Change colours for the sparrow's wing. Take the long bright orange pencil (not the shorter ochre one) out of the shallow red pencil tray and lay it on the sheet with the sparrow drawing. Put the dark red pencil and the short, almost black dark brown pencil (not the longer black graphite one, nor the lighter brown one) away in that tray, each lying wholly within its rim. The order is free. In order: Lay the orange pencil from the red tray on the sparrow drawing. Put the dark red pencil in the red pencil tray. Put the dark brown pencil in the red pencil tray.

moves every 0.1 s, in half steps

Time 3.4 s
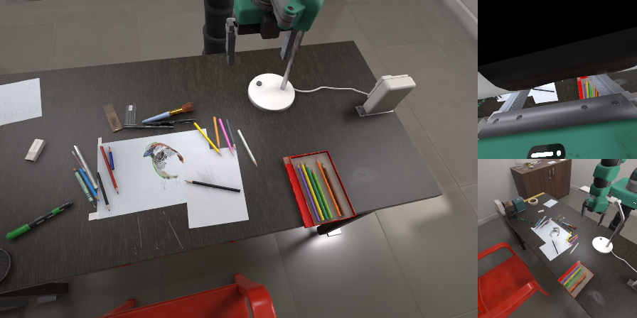C564 R519605360500600501598500522110e513496403

R499498502
R507498490
R518496468
R534500445
R546506426
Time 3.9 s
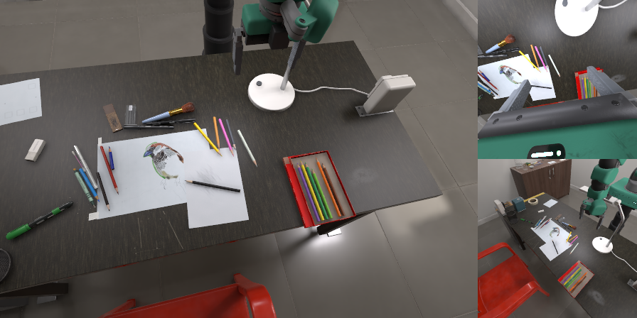C564 R524605352500600502598500522110e515499399

R560524425496500498500
R572542433492500499500
R576558449488498497500
R576570465488498497500
R576572469486500496500
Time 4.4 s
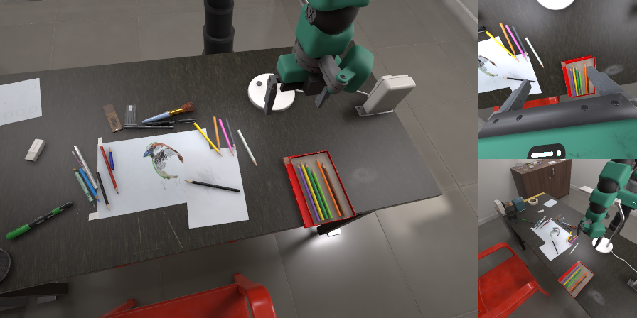C564 R542619337500600496597501522110e527515388

R577574472486500496500
R577576472487498495500
R575576471487498495500
R573574472486500496500
R566574473490500498500
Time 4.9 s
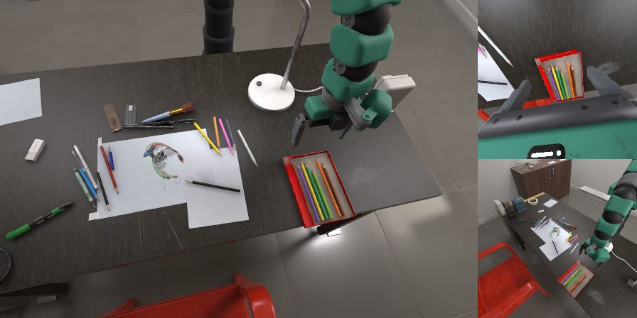C564 R562640330502599487597501522110e540535383

R550564480493500497500
R532548485
R518526493
R506508496
R500500500
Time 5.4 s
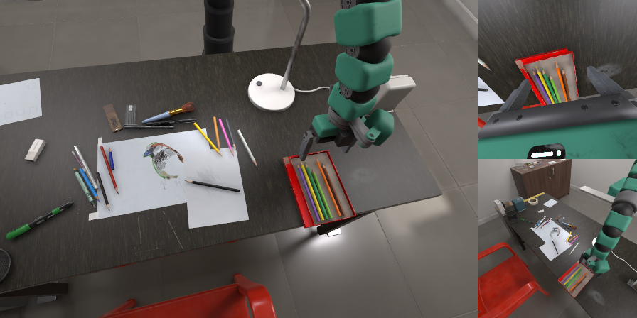C564 R568649327503599485597500522110e544547381

hold
hold
hold
hold
R499494502
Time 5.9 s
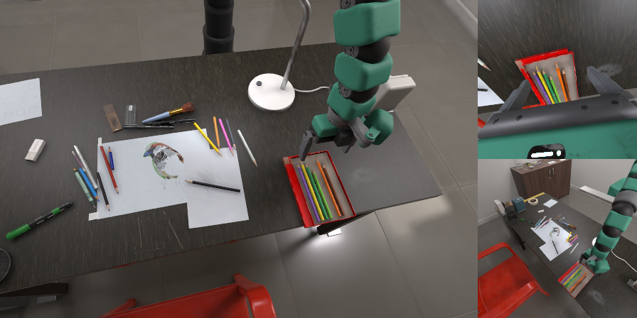C564 R568649327503599485597500522110e544547381

hold
hold
R502496501
hold
R499498502500498500460
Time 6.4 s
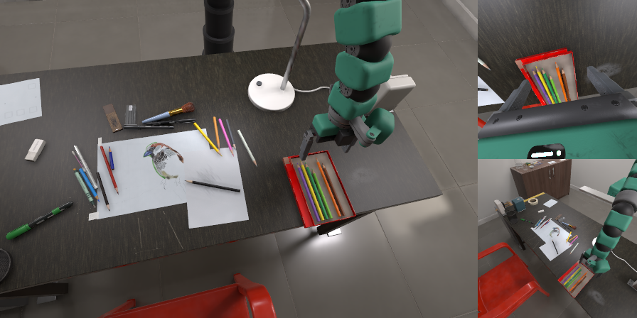C564 R568649327503599485597500523110e544547381

R498508504500498500460
R500518504500500500460
R501522507500500500460
R500522506500500500460
R500520506500500500460
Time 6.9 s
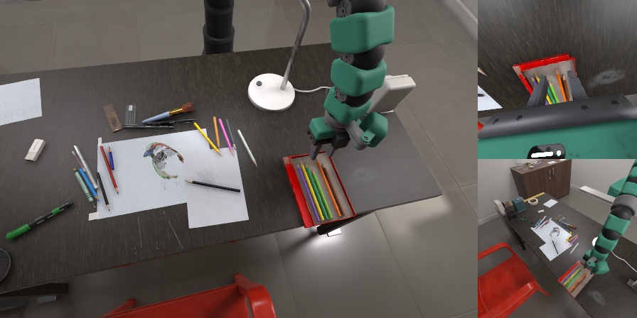C564 R568654328503599485597500523028e544550381

R500518504498498499471
R501508503
R499500502500500500500
hold
hold
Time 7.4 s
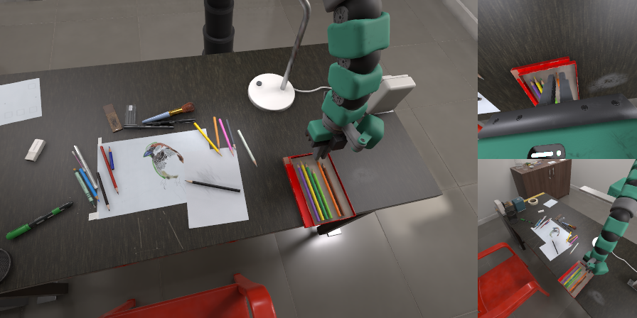C564 R568657328503599485597500524009e545552380

hold
R500500500
R500504500
R500506500
R500506500
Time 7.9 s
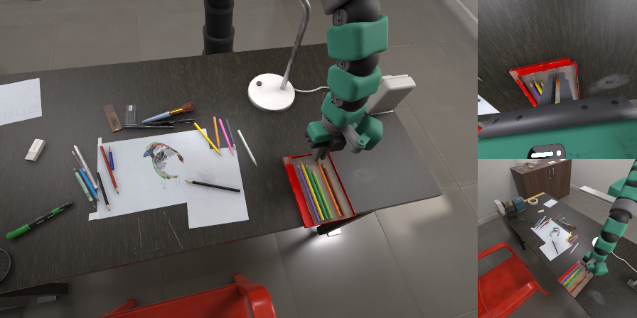C564 R568658328503599485597500524009e545554380

R499506502
R499506502
R499506502
R500508500
R500508500
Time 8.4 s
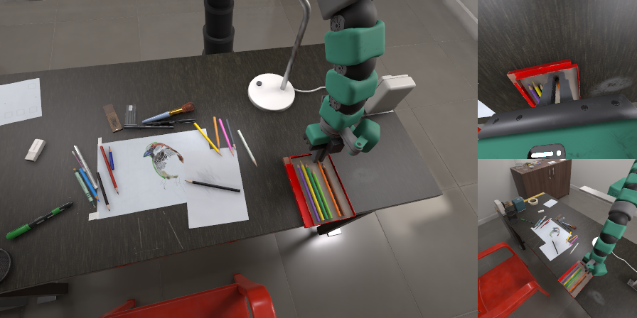C564 R568660328503599485597500524009e545556380

R501506503
R499496502
hold
hold
hold
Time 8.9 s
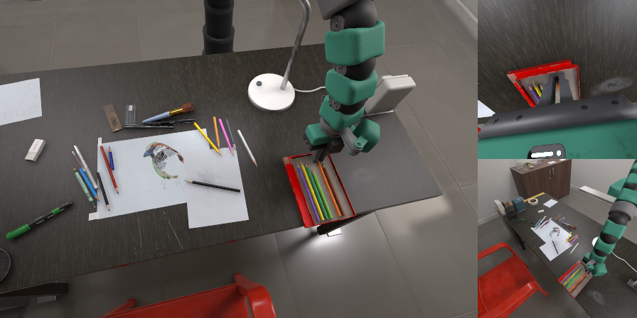C564 R568660328503599485597500524009e545556380

hold
hold
R496496498
R493494495
R494496489
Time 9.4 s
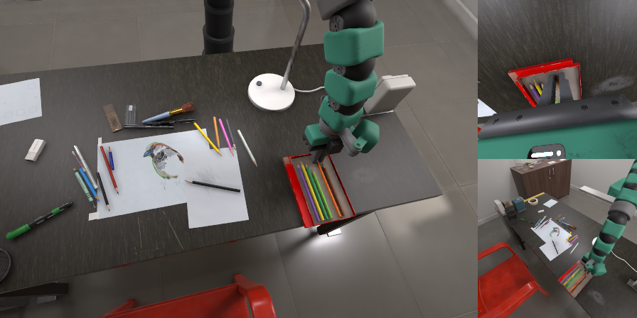C564 R567660327503599485597500524009e544556380

R498496484
R501498481
R503498484
R500498489
hold
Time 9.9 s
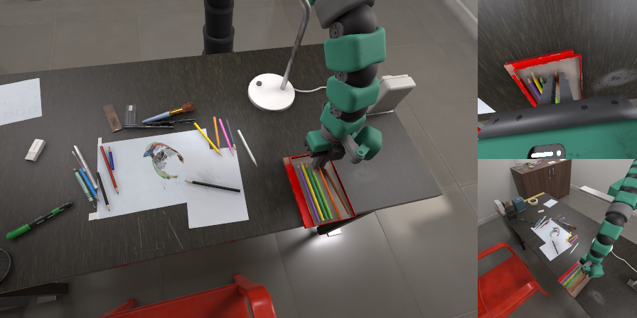C564 R567660323503599485597500524009e543559378

hold
R499498502498500499491
hold
R499498502500500500500
hold
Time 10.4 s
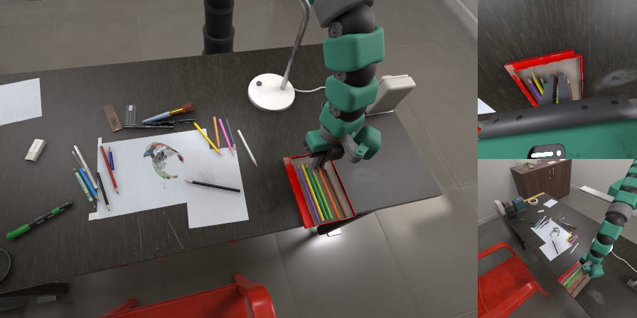C564 R567660323504599485597500524006e543559378

R500492500
R500472500
R501450503
R499442502
R499450502
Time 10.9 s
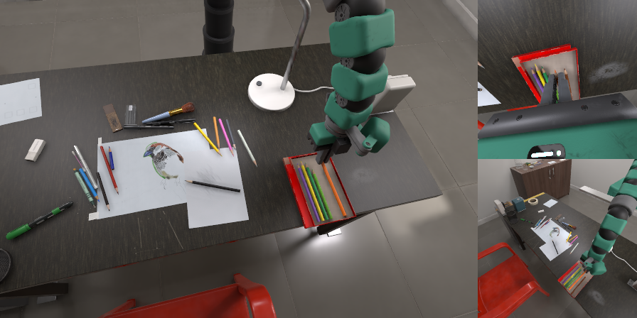C564 R567651323504599484597500524006e543552379

R500468500
hold
hold
hold
R476492494
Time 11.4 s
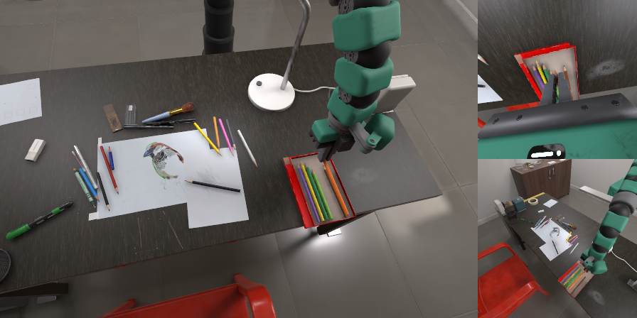C564 R567649323504599485597500524006e543549379

R451490488500498500500
R421486482500496500500
R405488479500494500500
R389488479502494501500
R389490481502494501500
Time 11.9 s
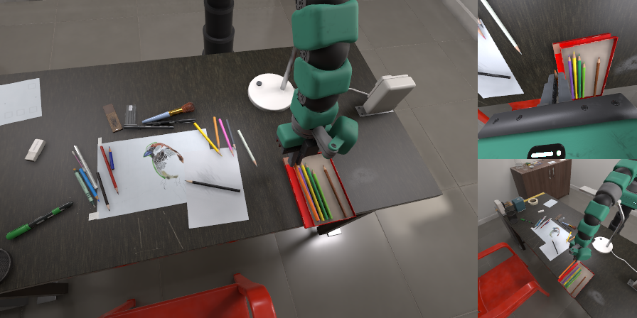C564 R544646318505599485596500528006e529545375

R386492482500494500500
R386492487500494500500
R385494490499494502500
R388496494499494502500
R386498497
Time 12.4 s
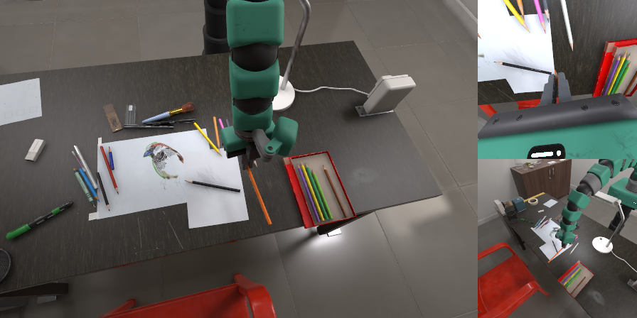C564 R514646315506599485594500533006e508543373

R384500501500494500500
R385500506502494501500
R383502509501494503500
R386502513499494502500
R387504515500494500500
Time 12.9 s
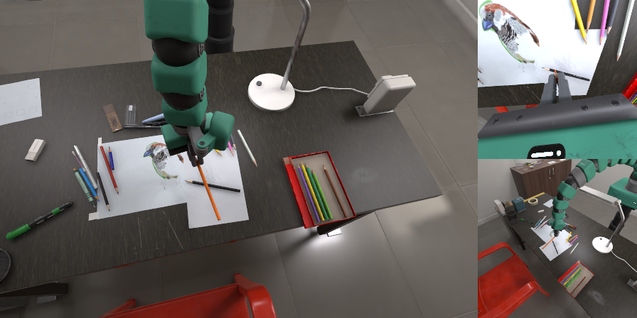C564 R484647317506599485592500539006e486542373

R385506521500494500500
R392508524499494502500
R390508529499494502500
R390512534502494501500
R394514535502494501500
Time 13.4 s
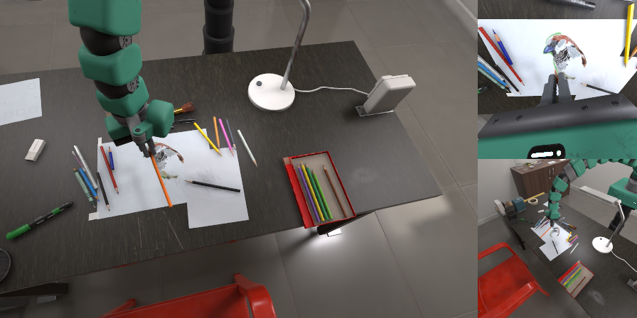C564 R455650324507599486590500544006e465544377

R398518535500496500500
R421530527500496500500
R446540520
R475542509499498502500
R490538504
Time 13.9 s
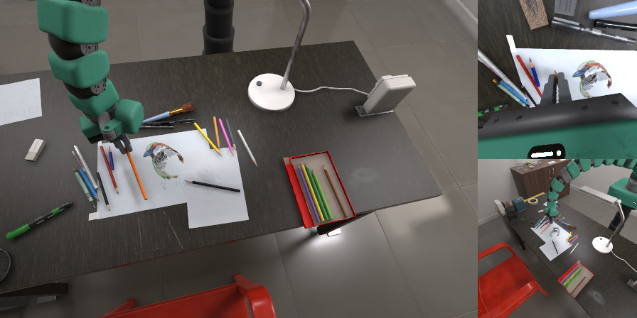C564 R440660330508599486588499547006e451551380

R499530502
R502516501499500502516
hold
hold
R499496502
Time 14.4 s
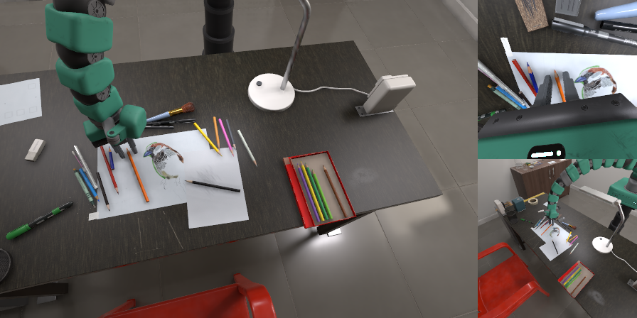C564 R440663330507599486588500547022e452555379

hold
hold
hold
R499476502
R492456503498500499490
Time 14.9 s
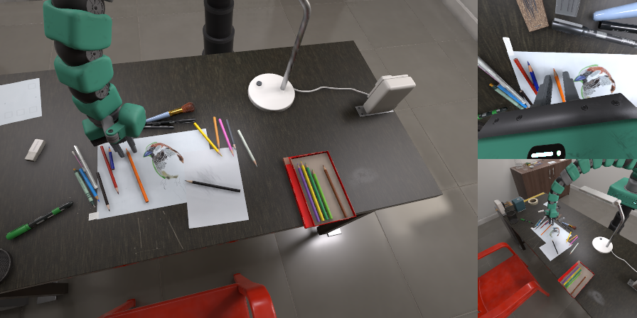C564 R440660330507599486588500547022e452554379

R462456508495500496500
R430472516492500494500
R413486520490500493500
R415494521490498493500
R438508513493498497500
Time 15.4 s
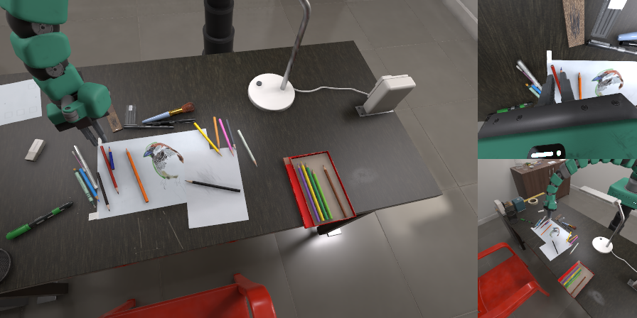C564 R422656333512597478588500547012e438550386

R466518509496500498500
R490516504
hold
hold
hold
hold
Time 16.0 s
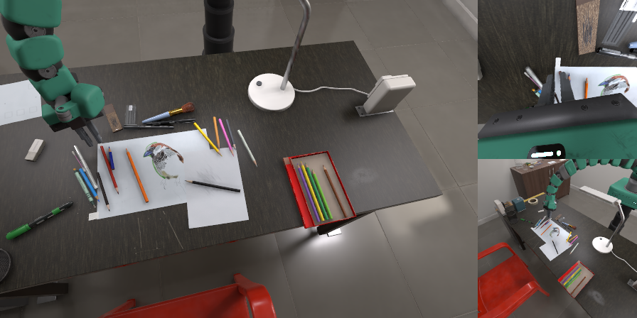C564 R419658334512597478588500547012e435554388

R510500496
R519504491
R517504492
hold
hold
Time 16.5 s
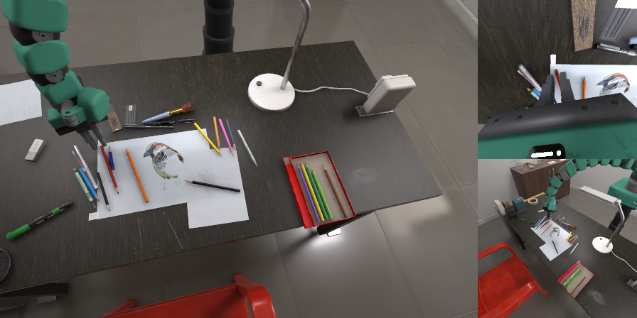C564 R422659333512597478588500547012e437555386

hold
R501500503
R501506503
R500508500
R500508500
R500508500
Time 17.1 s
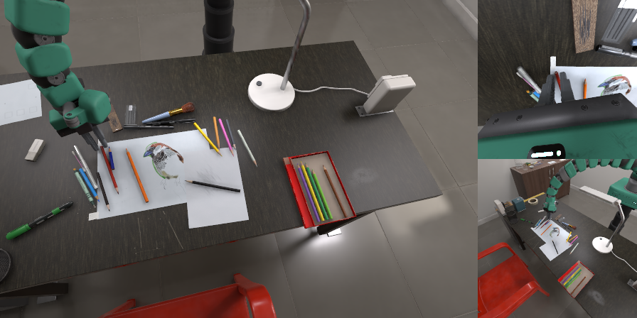C564 R422661333512597478588500547012e437556386

R499508502
R499508502
R499508502
R500508500
R500498500
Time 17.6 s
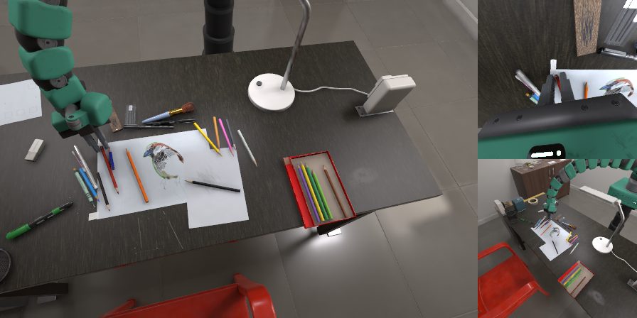C564 R422663333512597477588500547012e437558386

hold
hold
hold
hold
hold
R502496496
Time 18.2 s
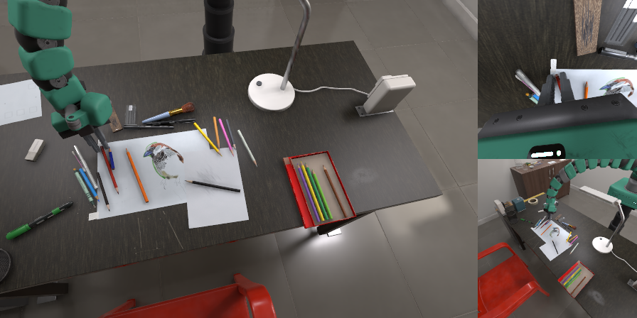C564 R422663333512597478588500547012e437558386

R501496492
R503496488
R505496489
R504496491
hold
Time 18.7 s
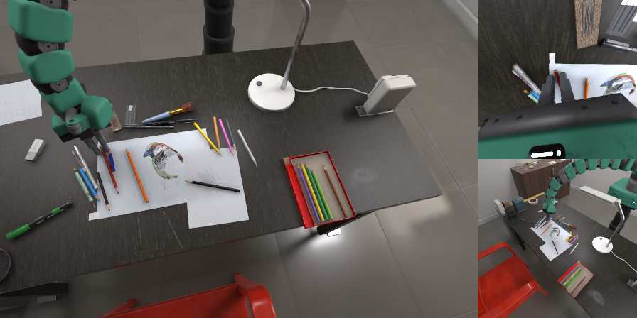C564 R423663330512597478588500547012e438559384

hold
R499498502498502499488
R499498502
R499498502500500500500
hold
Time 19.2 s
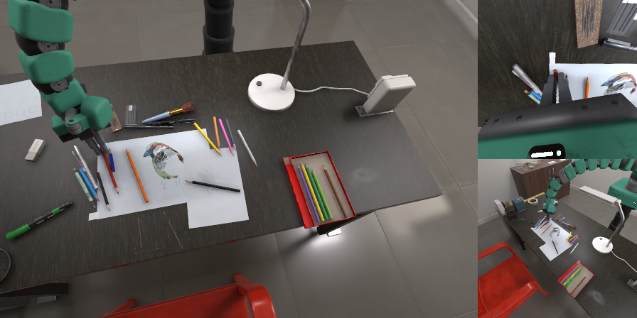C564 R423663330512597477588500547006e438559385

R499494502
R499472502
R500450500
R500442500
R500448500
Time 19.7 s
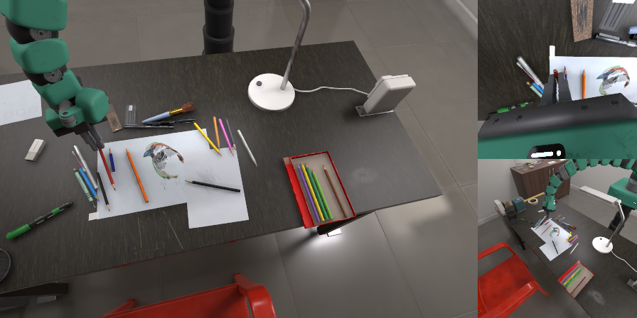C564 R423656330512597477588500547006e438552386

R499468502
hold
hold
hold
R523494492
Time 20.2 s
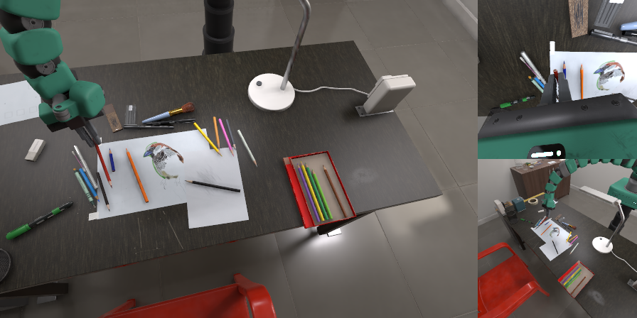C564 R423652330512597477588500547006e438549386

R546488483500502500500
R574484473500504500500
R590482466500506500500
R602480465
R605480466500504500500
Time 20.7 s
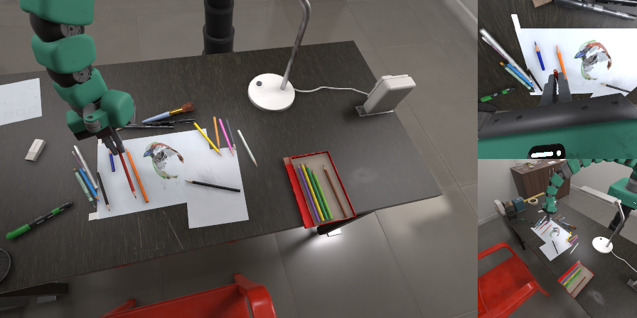C564 R442649323511597477590500544006e451545381

R606484471498506499500
R609488474498506499500
R611490478500504500500
R612492482501504498500
R612492487501504498500
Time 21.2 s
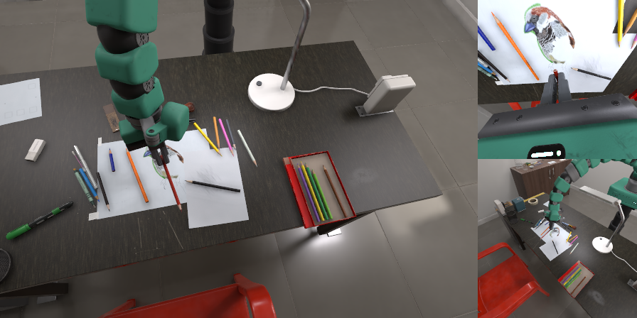C564 R470646316510597477592500540006e472542376

R611492488500506500500
R610492492500506500500
R613492495499506497500
R612492497499504497500
R613494500498504499500
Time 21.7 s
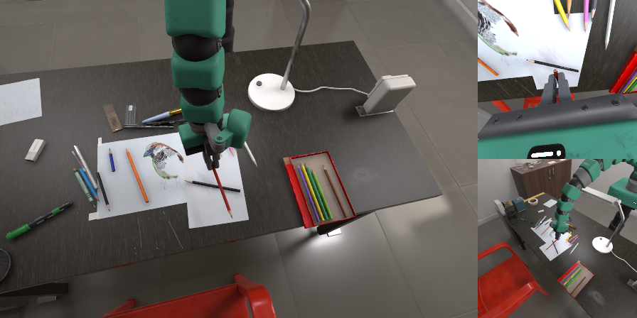C564 R500645314509597476594500535006e494540374

R611496504500504500500
R611496510500504500500
R612498513498506499500
R610498516498506499500
R611500521501504498500
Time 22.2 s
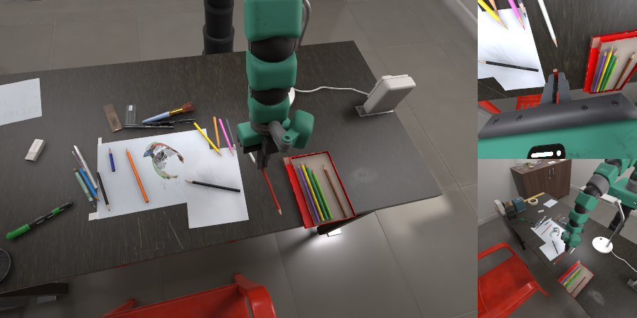C564 R529645316507597475595501530006e516540376

R609500524501504498500
R610504527500506500500
R607506530500506500500
R602508532
R593510533499504497500
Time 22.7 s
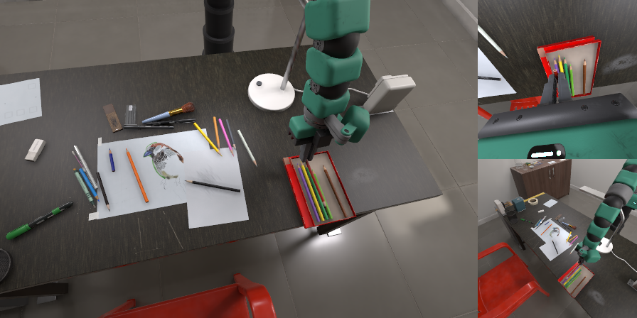C564 R557647323506597476597500526006e537542381

R563518525
R537524516500502500500
R513518505
hold
hold
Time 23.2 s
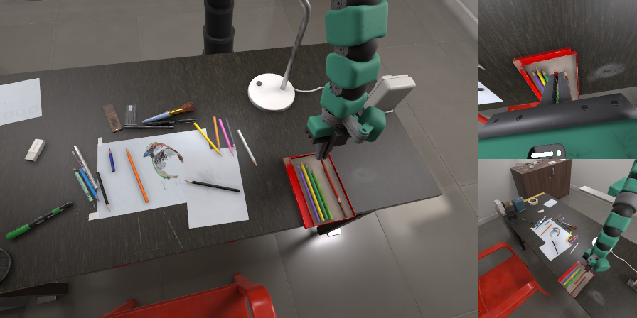C564 R567652326506597476597500524006e544547383

hold
R500514500
R500530500
R500534500
R500524500
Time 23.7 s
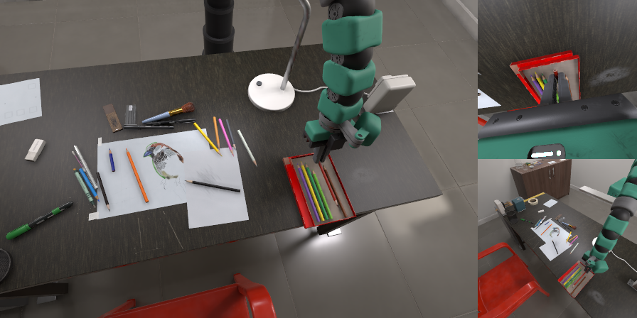C564 R567657326506597476597500524006e544551382

R499516502
R499510502500502500510
R499502502500502500506
hold
hold
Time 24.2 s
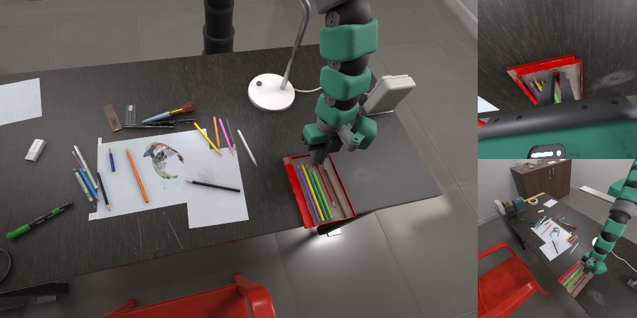C564 R567660326506597475597500523012e544554381

hold
hold
R497474501
R492452499500498500504
R467442486
R437452474501498498500
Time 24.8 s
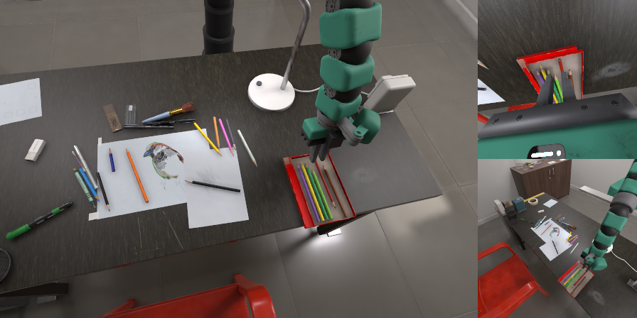C564 R562651324506597475597500524016e542548382

R411462464501498498500
R403474463500496500500
R397484465500496500500
R392488467501496498500
R394488473500496500500
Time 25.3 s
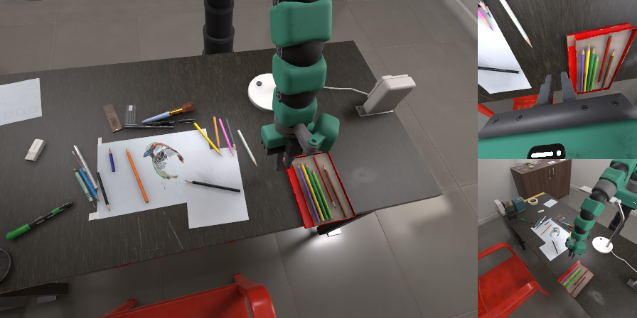C564 R536646315509597476596498528016e522543376

R391490476500496500500
R391492480500494500500
R390494482500494500500
R391494486498494499500
R392494489498494499500
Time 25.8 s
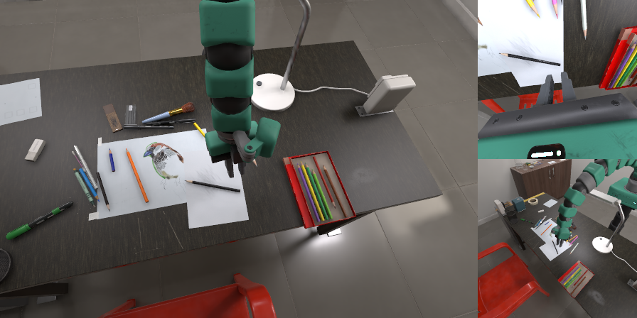C564 R508645310511596476594498533016e501543373

R390494493497494501500
R389498495497494501500
R390498497497494501500
R389500501498494499500
R390500503498494499500
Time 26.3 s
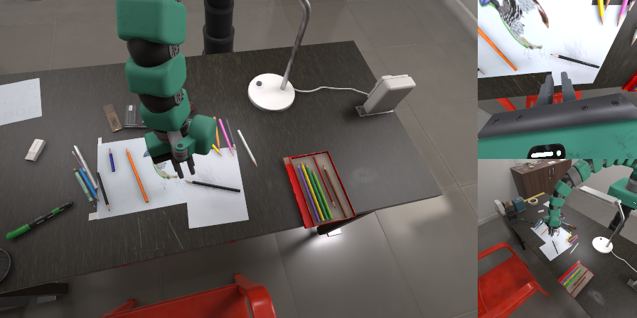C564 R479646309513596475592498539016e479544373

R391502506496494500500
R391504511496494500500
R392506513496496500500
R392508515496496498500
R393510516496496498500
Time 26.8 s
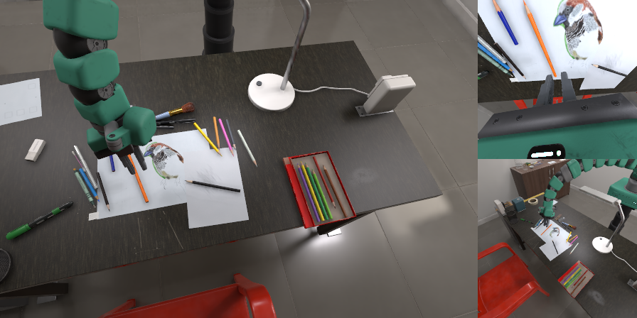C564 R451648312515595472590498543016e458548376

R390514519494496500500
R394518520
R404520522496498500500
R419524518494498500500
R446532514
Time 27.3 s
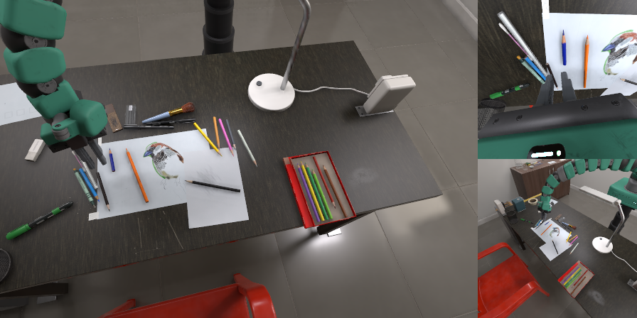C564 R426654316517593468589500545016e440557381

R475536509e475534507
R493520501
R496504500
hold
hold
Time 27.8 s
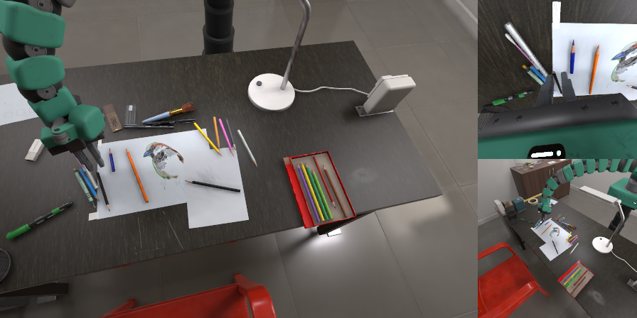C564 R424658317516593468589500545016e437562382

hold
R501502503
R500506504
R501508503
R499508502
R499508502
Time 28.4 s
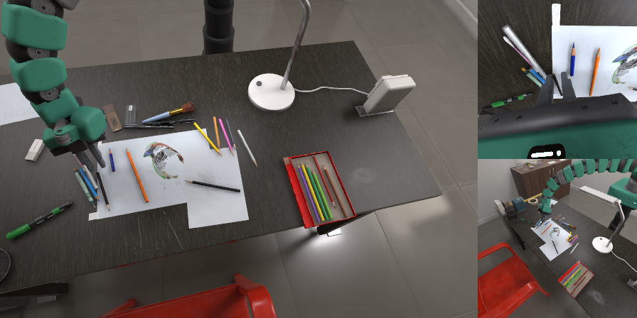C564 R424660317516593468589500545016e437563382

R499508502
R499508502
R500508500
R500508500
R500508500
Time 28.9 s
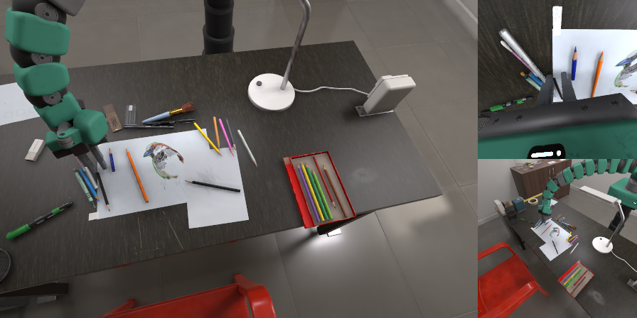C564 R424663317516593468589500545016e437566382

R499508502
R500498500
hold
R500498500
hold
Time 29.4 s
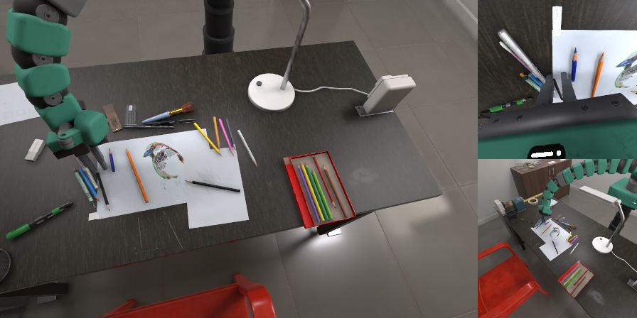C564 R424663317516593468589500545016e437566382

hold
hold
hold
R496496498
R496496494
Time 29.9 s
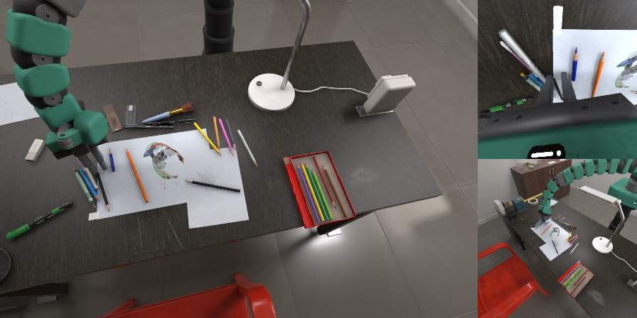C564 R424663317516593468589500545016e437567382

R498496488
R502496486
R506496485
R508496486
R508496486
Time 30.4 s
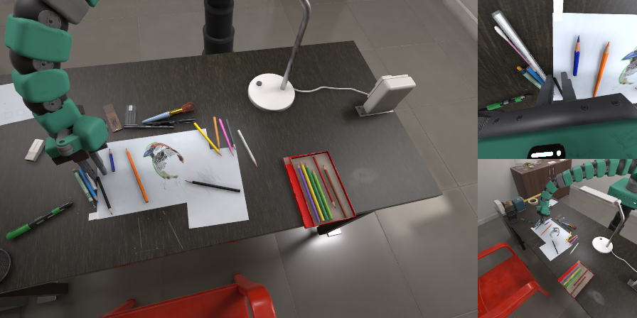C564 R425663313516593468589500545016e438570380

R507498488
hold
R503500499
R499498502500500500484
hold
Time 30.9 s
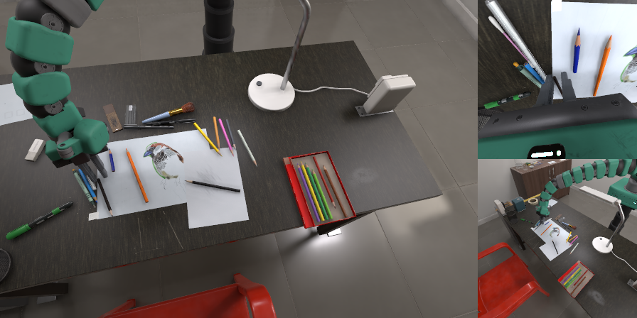C564 R426663311516593468589500545016e439571380

hold
hold
R500494500
R500474500
R499452502
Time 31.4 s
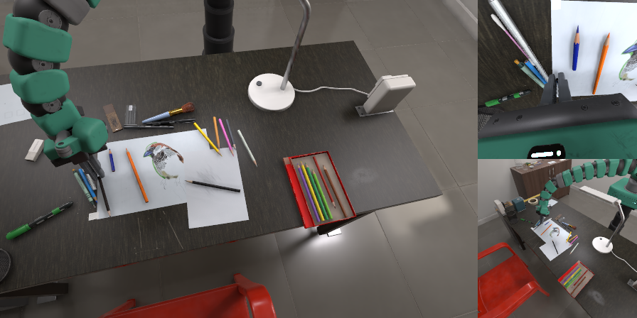C564 R426660311516593468589500545006e439570380

R499442502
R500446500
R500466500
hold
hold
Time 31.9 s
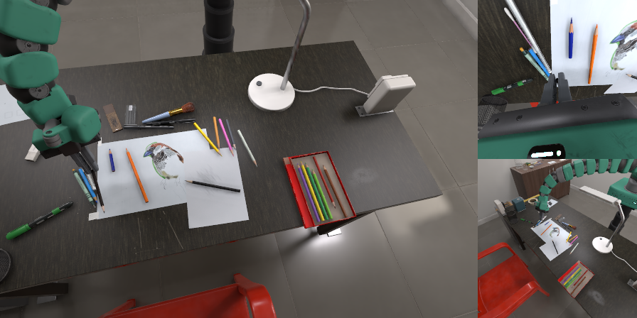C564 R426652312516593468589500545006e439561380

hold
R523488497
R549480492
R580470490502500501500
R593466490
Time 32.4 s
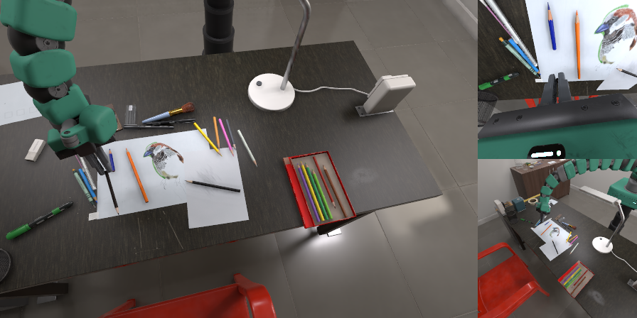C564 R437648309516593468589501545006e445555379

R608466491
R609472494503502499500
R615474494
R614480498503504499500
R611482504500506500500
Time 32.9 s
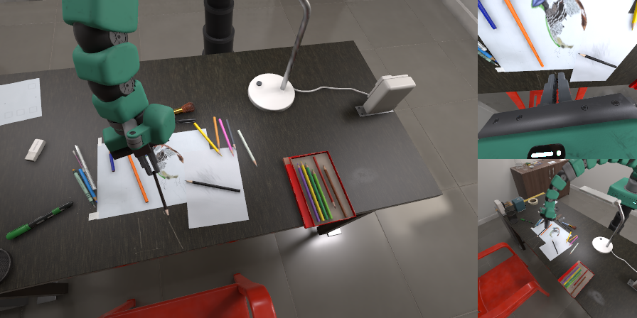C564 R467642308515594469591500542006e464543376

R614482507500506500500
R613486511501506498500
R614490513501506498500
R613488515498508499500
R613492520498508499500
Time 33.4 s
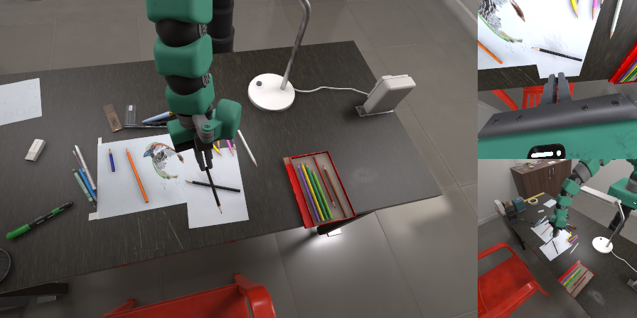C564 R496640311513593467593500536006e487536376

R613496521499508497500
R613496521499508497500
R614498522498508499500
R612500523498506499500
R612502523499504497500
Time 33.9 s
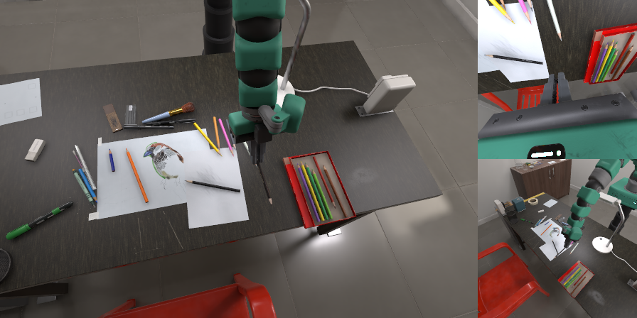C564 R526640317511593465595500530006e510534380

R614502524499504497500
R612504523
R613508526
R610514527500498500500
R608518526
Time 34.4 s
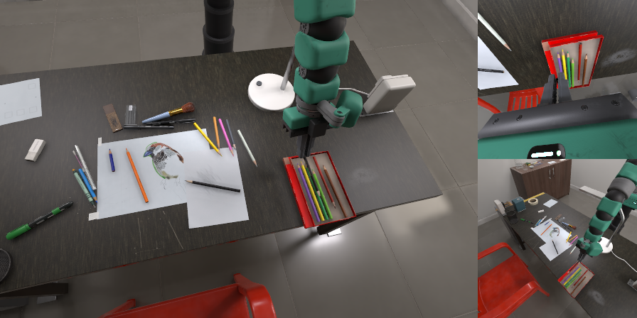C564 R555643323510593465596500529006e533537385

R606524527500496500500
R593528526
R567530522
R538530514499498497500
R513518505
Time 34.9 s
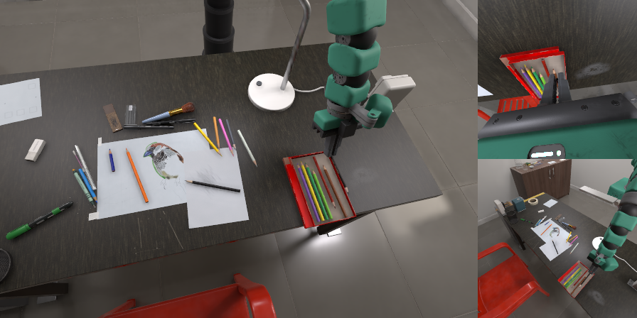C564 R573651328511593464595500531006e546545389

hold
hold
R497498501
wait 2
R497498501
hold
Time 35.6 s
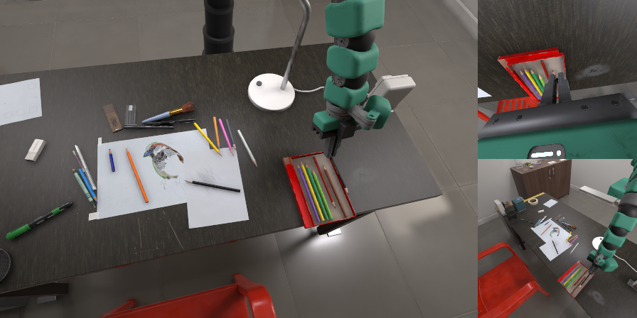C564 R573651327512593464595500531006e546546389

hold
hold
R499516502
R499532502
R499536502
R499526502
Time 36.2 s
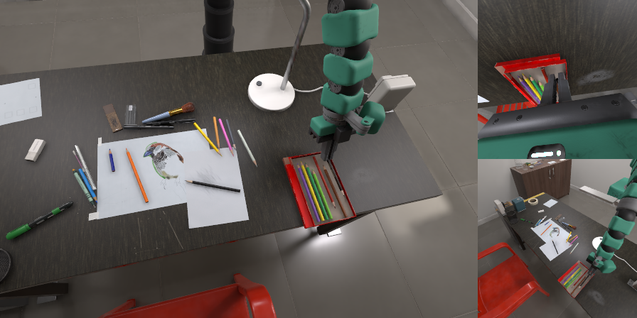C564 R573657328511593465595500531006e546551387

R500514500
R500506500500500500510
R500500500500500500506
hold
hold
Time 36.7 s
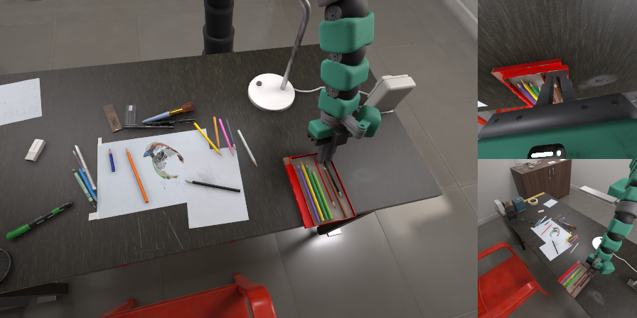C564 R573660328511593465595500531014e546553387

hold
hold
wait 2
R500476500
R499452502500500500540
R499428508500502500540
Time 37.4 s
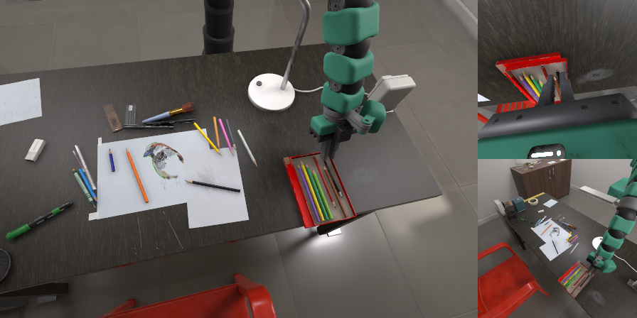C564 R573653328512593464595500531026e546549388

R498418514500500500540
R495414522500500500538
R493414521
R496434520
R496454516503500503500
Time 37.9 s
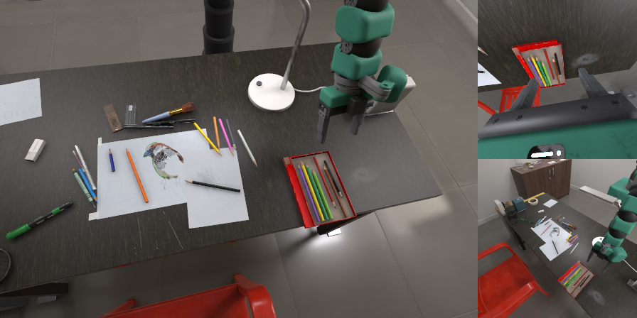C564 R571634332512592464595499530079e547530395

R500478511
hold
hold
hold
hold
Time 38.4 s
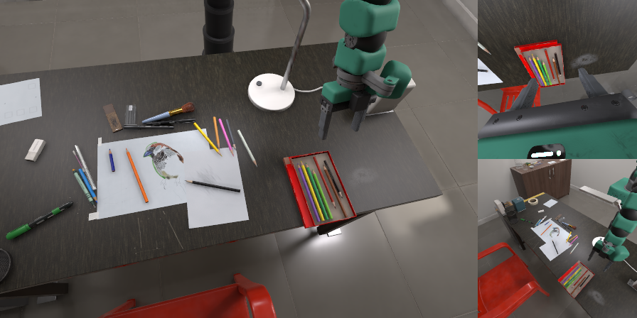C564 R572632332511593465595500530079e548528396

hold
hold
hold
hold
R499496502
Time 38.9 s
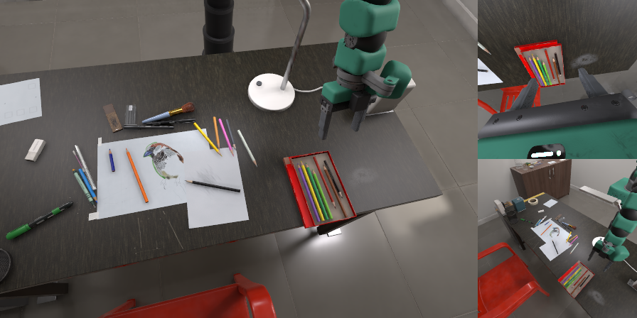C564 R572632332511593465595500530079e548528396

done
